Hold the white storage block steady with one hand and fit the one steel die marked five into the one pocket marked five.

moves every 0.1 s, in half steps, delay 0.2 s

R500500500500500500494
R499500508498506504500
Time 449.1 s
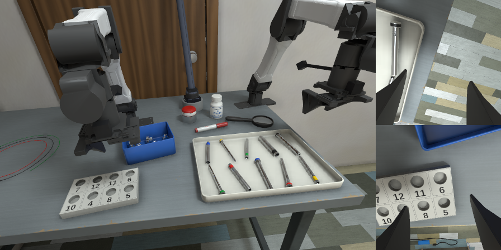C530 R452571348500600502597499524075 L595571384499600500597501524075

R497500522497518510484
R496498538493532520500
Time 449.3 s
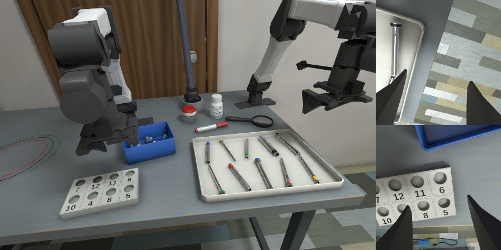C530 R452571348500600502597499524069 L595571384499600500597501524075

R497496552490542527483
R498494560486550531500
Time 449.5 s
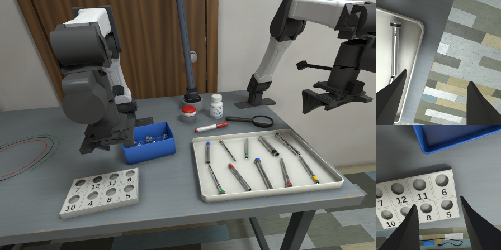C530 R452572350497600502598503518053 L595571384499600500597501524075

R492498571482556533495
R491504577482560535500
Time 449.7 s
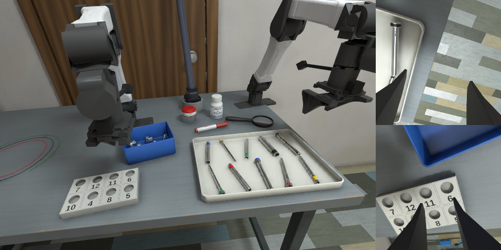C530 R452572355489599500599511505036 L595571384499600500597501524075

R489512585484562537500
R491518585484562539500
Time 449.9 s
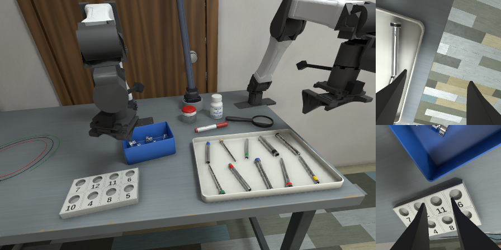C530 R451572361479598499597521488031 L595571384499600500597501524075

R489522581484560539500
R489522573484554537500
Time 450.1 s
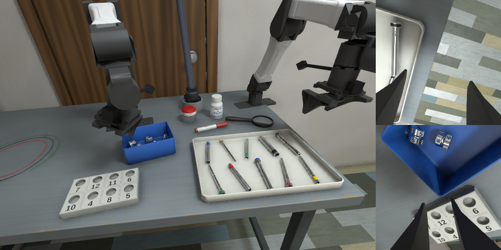C530 R451573368468595500590530470031 L595571384499600500597501524075

R488520563482548533500
R489516551484536527500
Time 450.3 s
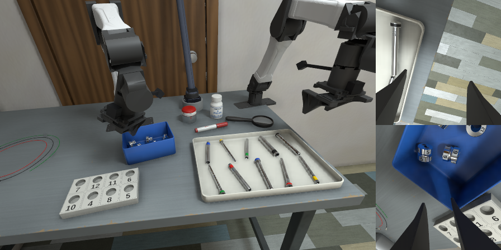C530 R450575374458591503580538453031 L595571384499600500597501524075

R490510539485526521500
R494506524491516515500
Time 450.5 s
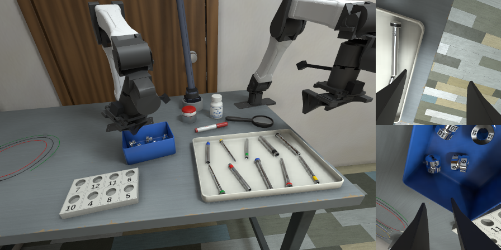C530 R450577379451587505569543441031 L595571384499600500597501524075

R495500514
hold
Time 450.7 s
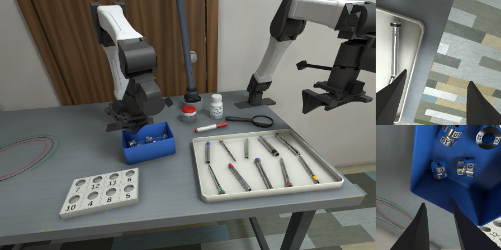C530 R449578382446584506562544435031 L595571384499600500597501524075

R494498506
hold
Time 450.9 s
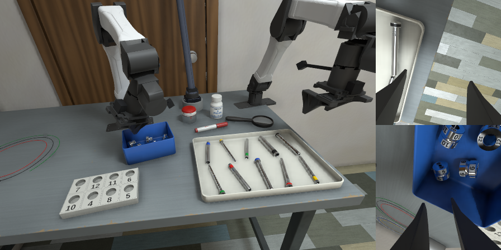C530 R449578383445583506560544433031 L595571384499600500597501524075

hold
R498512504
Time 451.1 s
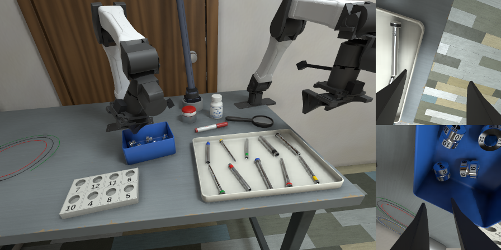C530 R449579383445583507559545433031 L595571384499600500597501524075

R501536508500498502500
R501554512500498504500
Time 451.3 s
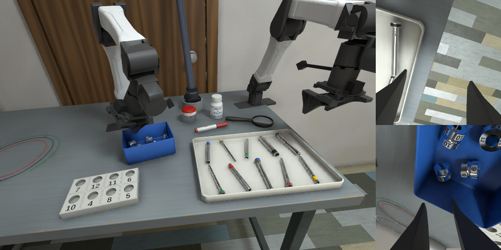C530 R449579383445583507559545433031 L595571384499600500597501524075

R495564514502498506500
R491558515502496506500
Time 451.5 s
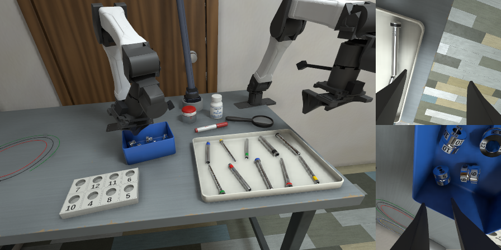C530 R449582384445583506560545434031 L595571384499600500597501524075

R487546513502496504500
R489530509502496504500
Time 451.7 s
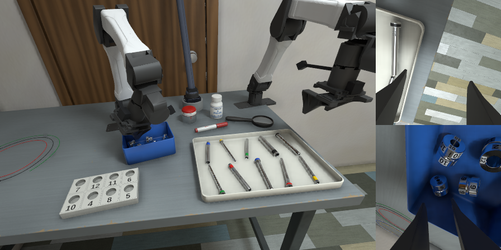C530 R449587385444582506560546434031 L595571384499600500597501524075

hold
R496510502502496502500
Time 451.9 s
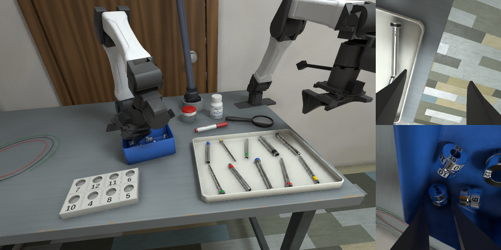C530 R448590386443582506560546435031 L595571384499600500597501524075

R496506502
hold
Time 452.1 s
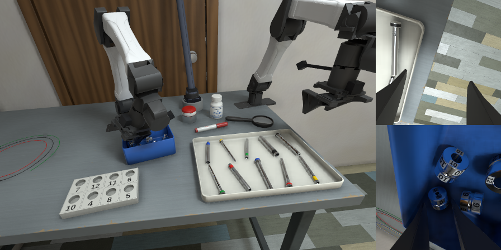C530 R448591386443582506560547435031 L595571384499600500597501524075

R494506500500498502500
R492508497498500500500
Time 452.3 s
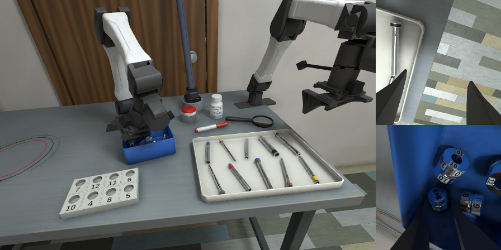C530 R448591387443582506560547435031 L595571384499600500597501524075

R488514497
R484520499498500500500
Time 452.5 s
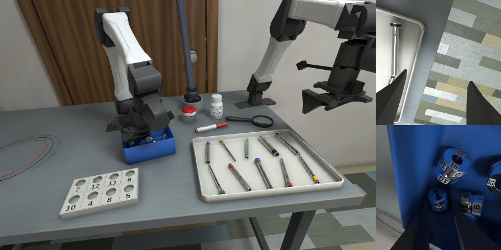C530 R447591386443582506560547435031 L595571384499600500597501524075

R482520501
R486516501
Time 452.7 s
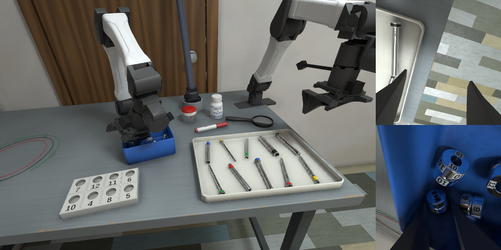C530 R447593386443582506560546435031 L595571384499600500597501524075

R490510501498500498488
hold
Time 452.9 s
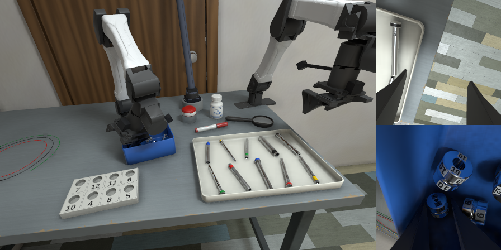C530 R445594387443582506560547435031 L595571384499600500597501524075

hold
hold
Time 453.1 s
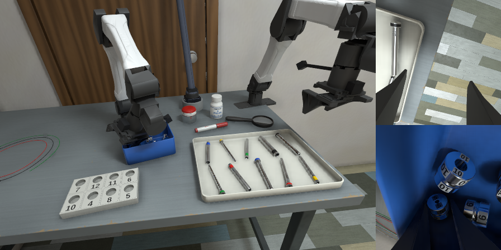C530 R445595387444582506560546435023 L595571384499600500597501524075

hold
R498506498498500500494
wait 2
R510490495498500498500
R526474494496500496500
R541448489494502492500
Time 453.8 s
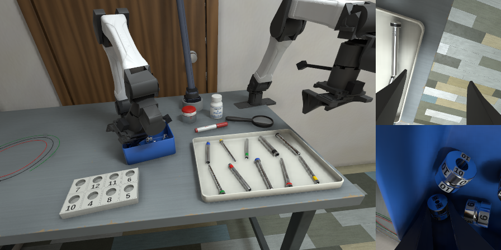C530 R445595387444582506560546435023 L595571384499600500597501524075

R551428487489502489500
R545408485489508481500
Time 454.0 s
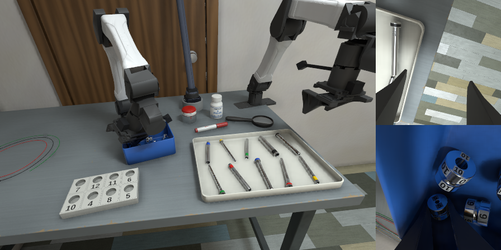C530 R446594387444583506560546435023 L595571384499600500597501524075

R531398486490512473500
R511402485496518464500
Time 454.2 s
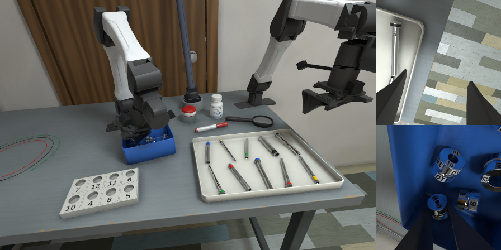C530 R450589386446584504561543434023 L595571384499600500597501524075

R491414481501522458500
R470438476509526451500
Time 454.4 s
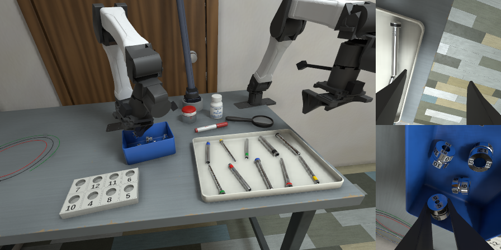C530 R453581384452588503562537431023 L595571384499600500597501524075

R460460470515528447500 L496500498498500500497
R454488465521530445500 L468496494492500501500
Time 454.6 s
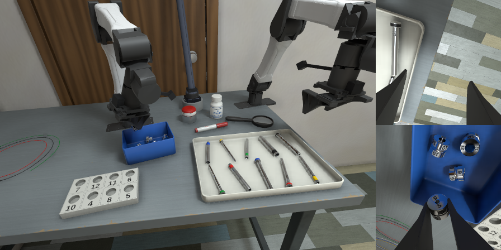C530 R453574383463593506561530427023 L595571384499600500597501524075

R451506461522532442500 L435494486484498499491
R453520457520534441500 L396496478476498500500
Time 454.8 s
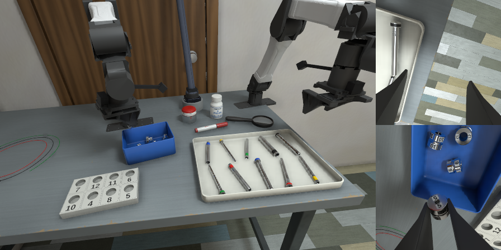C530 R450571380477597513559524423023 L595571383499600500597501524072

R453526461514536439500 L372496470470500502492
R454536465510536439500 L354500465464500504500
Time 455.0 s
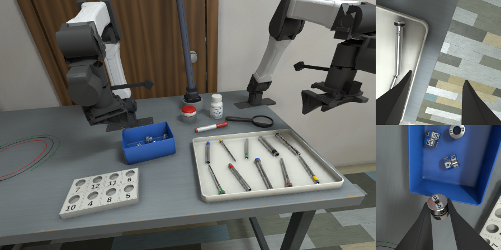C530 R446571377495598520555520419023 L591572382499600497597501524063

R454548467506536437500 L337502464462498506491
R456564471506536441500 L329502463463498510500
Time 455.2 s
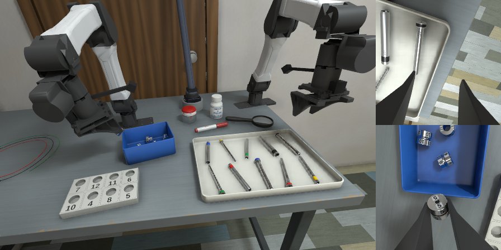C530 R442574374514596525549515414023 L581572380500599489597503524055

R460572474507534445500 L325498463463500514491
R469574480507528453500 L325498459463502520500
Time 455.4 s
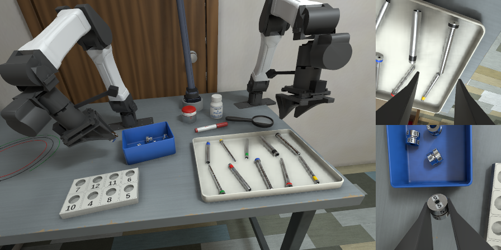C530 R437577370533592523542508410023 L568572377498598479597507524046

R475570488506522462500 L321500459465502524491
R488558497504516474500 L323506459470504526500
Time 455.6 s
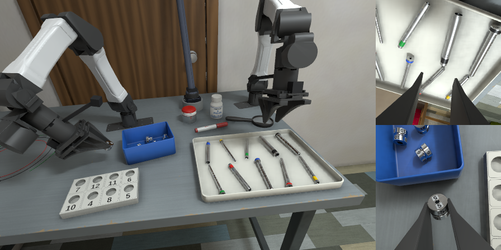C530 R433583368549585520533504406023 L553573373494595469596514523037

R496542500 L321514459474504528492
R502526502501504490500 L317518459478508533500
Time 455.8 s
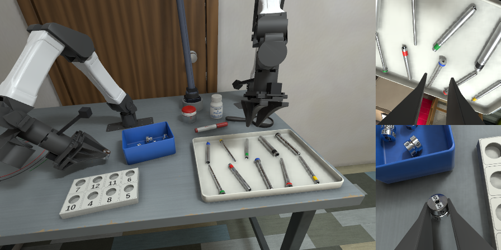C530 R431590366559579518527501404023 L538573369488590459595522520028

R504516502501502492517 L307510458478510537491
L305500458479512543500
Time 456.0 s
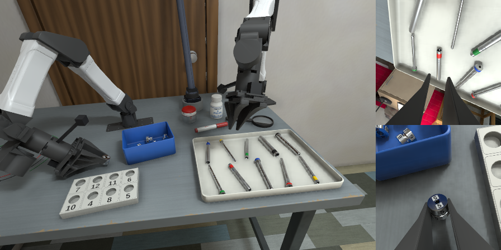C530 R430594366563576516524501403023 L523572366479585451593532517020

L307498462481512545495
L318502467485514543500
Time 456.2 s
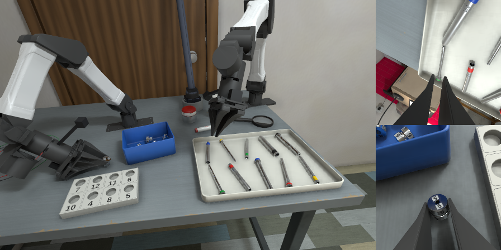C530 R430595366564575516524500403036 L508574363470579447590542512011

R502506502500500500500 L330510469489514541495
R500502500497500514500 L348518472492512535500
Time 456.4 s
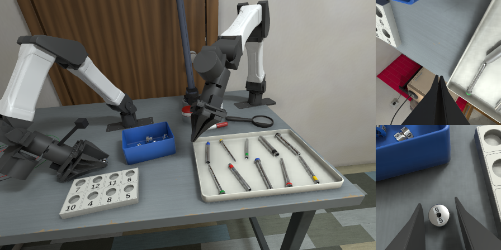C530 R430595366564575516524501403040 L492574359459571444584554507002

R498496498492500531500 L368524476496510526500
R492492495487500549500 L395528481
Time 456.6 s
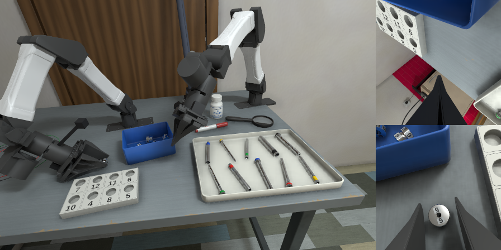C530 R430595366564575516524501403040 L478574356449564443577564501000

R490490493482500557500 L421530485501504508500
R490496493483500549500 L447530489
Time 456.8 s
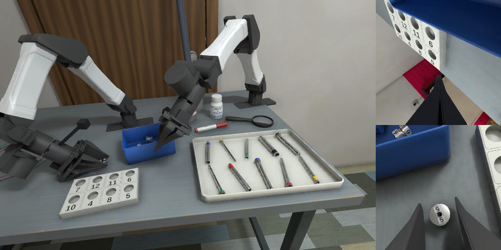C530 R430596366560579516524502403040 L467576354442558443572570498000

R490500497488502537500 L470530494502500500500
R494502498493502522500 L486526497502498498500
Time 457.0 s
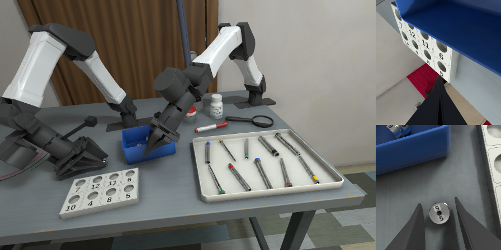C530 R429595365546588512524501403040 L460578353440556443570572497000

hold
hold
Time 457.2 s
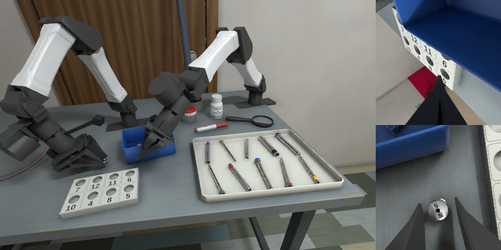C530 R428595365536593509524500403040 L457580352439556444569572497000

hold
R500500502502498502488 L490526505502498502500
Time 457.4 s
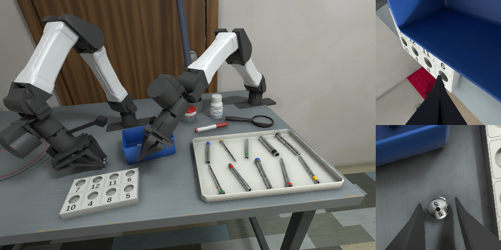C530 R428595365532594508523500403040 L457580352440556443570572497000

R498502502504498502479 L486540507504494508500
R498502502 L484548507503494510500
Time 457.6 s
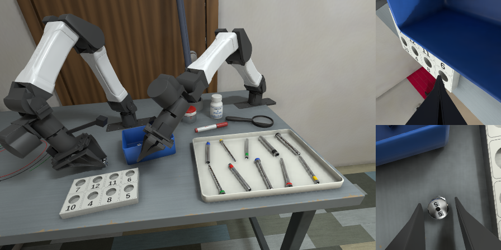C530 R428595365532595508523500403040 L457580352440556443570572497000

R500502500502498500500 L488552507503494510500
R500502498 L490548505502496506500
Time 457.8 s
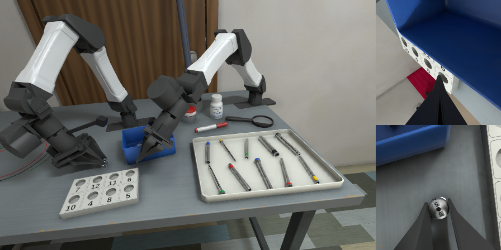C530 R428595365531595509523501403023 L456582352439555443567574499000

R500500498502498500494 L494544504
R498494496498498502500 L496536504
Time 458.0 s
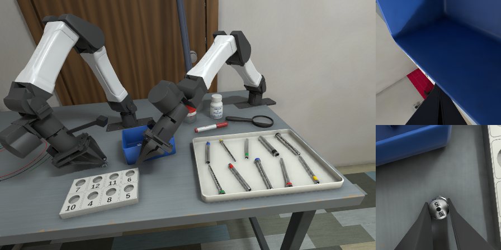C530 R428595365531595509523501403023 L455584352438553442566576499000

R498486494496498502500 L500536506
R499476492 L507556512507500492500
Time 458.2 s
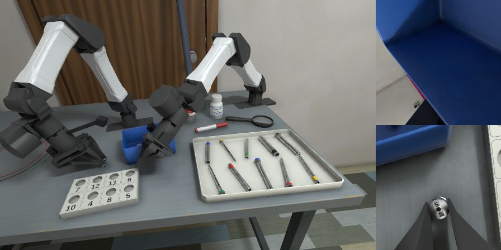C530 R428595365531595509524501403023 L454586352438552441564577500000

R503464488 L513582521513500485500
R513460479498496504500 L522610529517500479500
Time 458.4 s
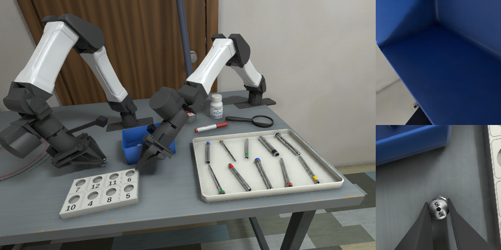C530 R428595365531595509524501403023 L454587352438552441564577500000

R526462466500490506500 L530632534522500473500
R547462447501482510500 L532638534
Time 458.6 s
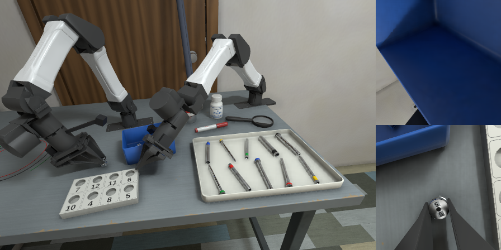C530 R428593365531595509524501403023 L454588352438552442564577500000

R564466432499476512500
R583476417497472512500
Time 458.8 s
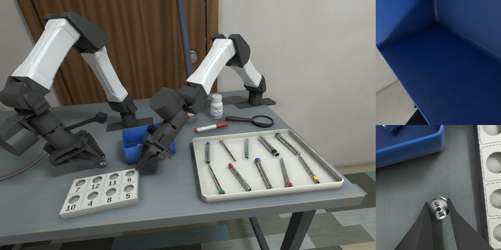C530 R430590363530595509526502403023 L454588352438552442564576500000

R594484410497468514500
R595492412497470514500
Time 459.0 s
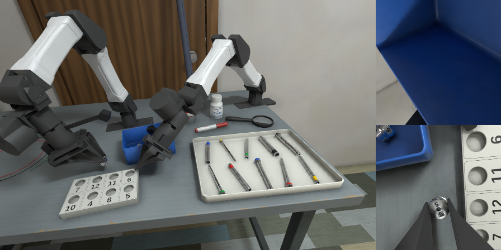C530 R434587357526596510532501405023 L454588352437551441564577499000

R587498422495472512500
R572506439497478510500
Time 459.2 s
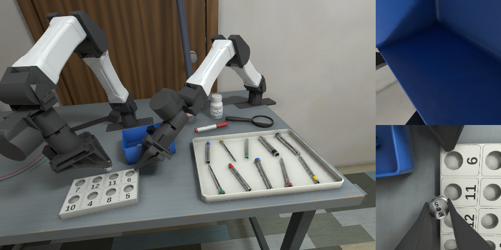C530 R442586349521597511541501409023 L454588352437551441564577499000

R555512456498484506500
R536514474500490504500
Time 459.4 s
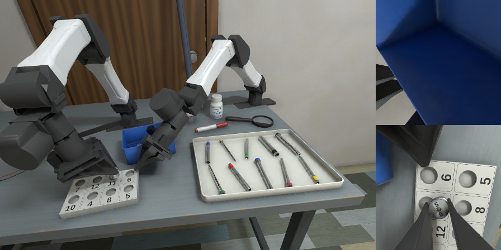C530 R449585342516598510548501412023 L454588352437551441564577499000

R519512487
hold
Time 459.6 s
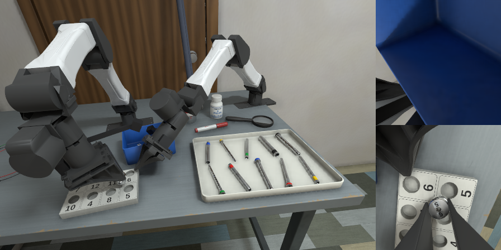C530 R454586337513599510553501415023 L454588352437551441564577499000

hold
hold
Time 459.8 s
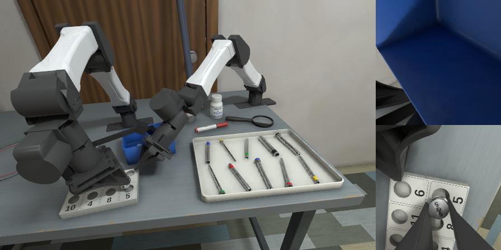C530 R456587336513599510555501417023 L454588352437551441564577499000

R506500498498500500500
R508500497496500498500
R510504499494500496500
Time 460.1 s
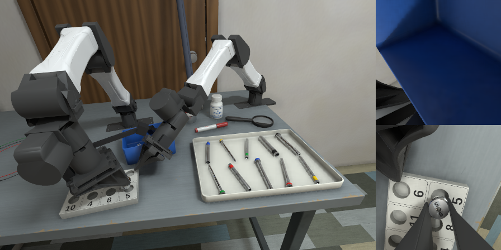C530 R456587336513599510555501417023 L454588352437551441564577499000

R508508503
R510506507
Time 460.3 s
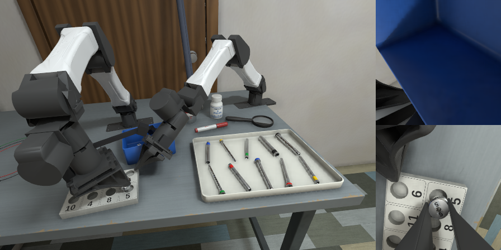C530 R457588335513599508555500417023 L454588352437551441564577499000

R510502505498502496500
R506510508502500494500
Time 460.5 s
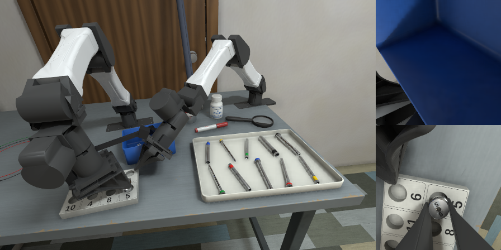C530 R457590336513599508555500417023 L454588352437551441564577499000

R501518508507500492500
R500512506511498485500
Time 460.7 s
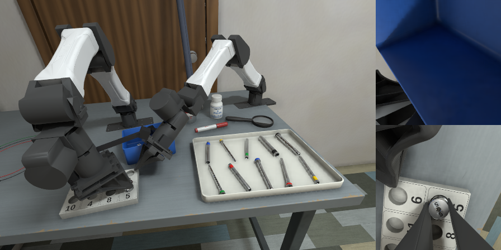C530 R457591336514599509555499417023 L454588352437551441564577499000

R500510506517498481500
R500510504519500479500
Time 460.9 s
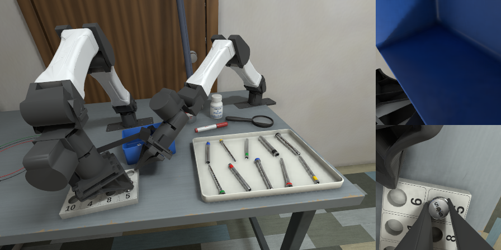C530 R457592336516598509555499417023 L454588352437551441564577499000

R500510502517500481500
R500510502511500485500
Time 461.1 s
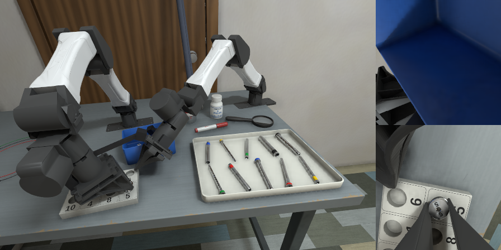C530 R457592336521597513556499417023 L454588352437551441564577499000

R500512500
hold
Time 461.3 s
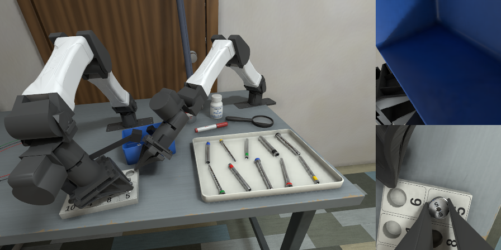C530 R457593336526595517555500417023 L454588352437551441564577499000

hold
R500500500500500500500
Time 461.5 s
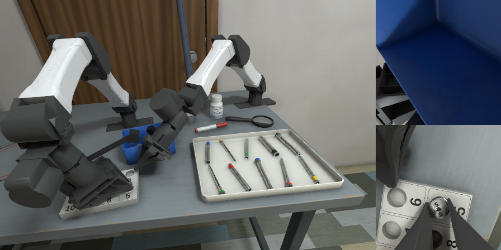C530 R457593336528594517555499417023 L454588352437551441564577499000

hold
hold
hold
R500500500
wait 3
R500506500502500500513 L544636533
R500512500504500500523 L548634529526498470500
L546634531
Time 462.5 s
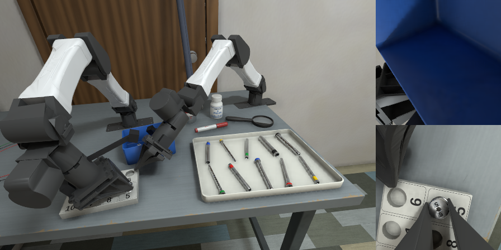C530 R457593336528595517555499417023 L454588352437551441564577499000

R502508500 L544628531524498470500
R500490498498500498500 L533592522519498477500
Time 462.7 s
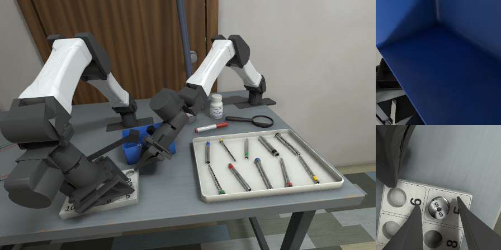C530 R457593336528594518555499417046 L454588351437551441563577499000

R496470496494500498512 L521554511511498485500
R496448494490500499500 L509526511507500492500
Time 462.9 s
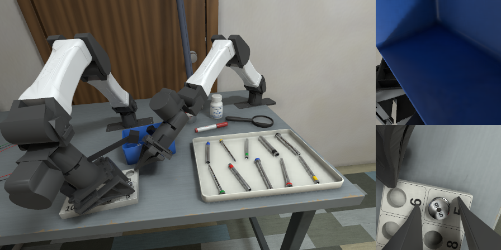C530 R457593336528594518555500417046 L454588351437551441564577499000

R493424490486500499514 L495500510504502498500
R491400487478500499500 L490472505498502504500
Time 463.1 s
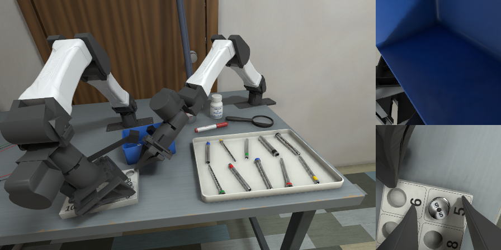C530 R457593336528594518555500417058 L454588351437550441563577499000

R489386489474500502503 L488446503495502508520
R488396493474500502500 L499432510
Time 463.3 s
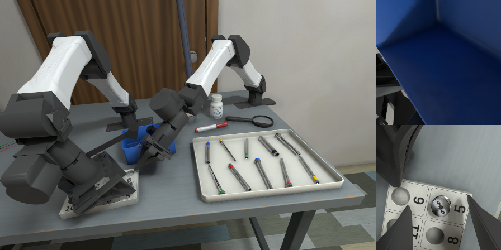C530 R456589336528595516555498417072 L454587352437550441563578499000

R486418495480498501500 L515422523498502504540
R488450497 L538420536502500498540
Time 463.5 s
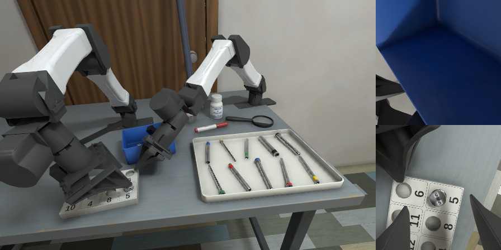C530 R456580335528596510555493417075 L453586351436550441562578498002

L551422543502500496534
L549436541502502494500
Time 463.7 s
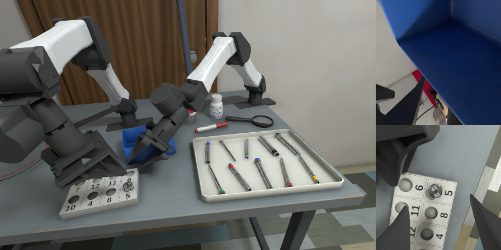C530 R455573335528596504555488417075 L454581352436548440561579497041

L538458534504502494500
L525480520
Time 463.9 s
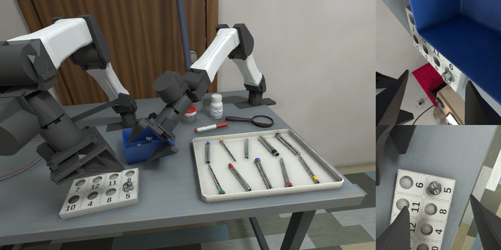C530 R455572335528596504555487418075 L458575355436549440562578498075

hold
L512496505
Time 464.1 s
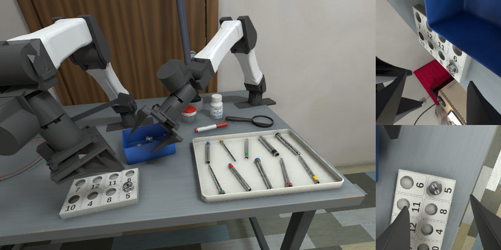C530 R455572335528596504555487418075 L461570358436550441563578498075

hold
hold
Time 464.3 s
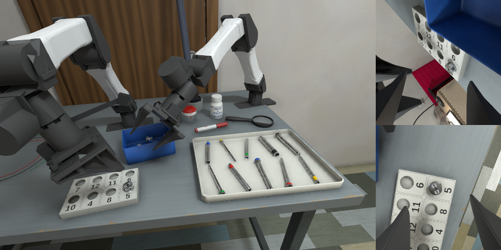C530 R455572335528596504555487418075 L462570359437551442564577499075

hold
hold
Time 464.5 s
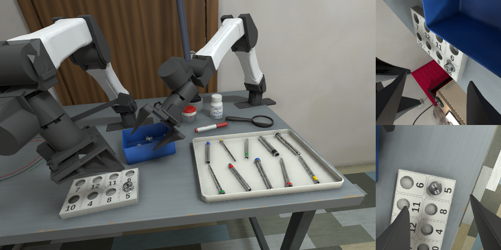C530 R455572335528596504555487418075 L462570359437551442564577499075

hold
hold
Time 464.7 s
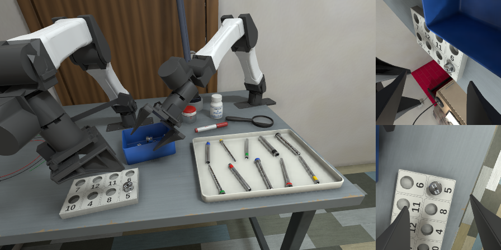C530 R455572335528596504555487418075 L462570359437551442564577499075

hold
hold
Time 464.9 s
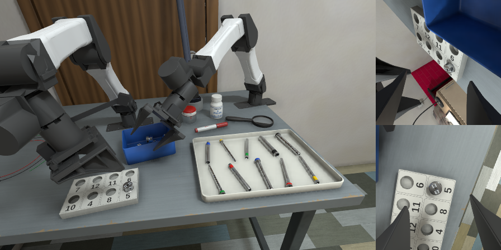C530 R455572335528596504555487418075 L462570359437551442564577499075

hold
hold
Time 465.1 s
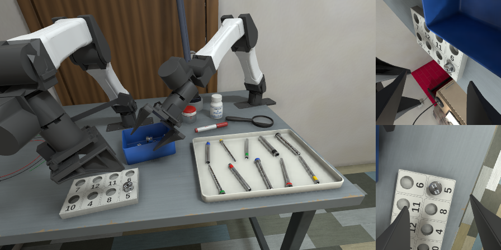C530 R455572335528596504555487418075 L462570359437551442564577499075

hold
hold
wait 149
done
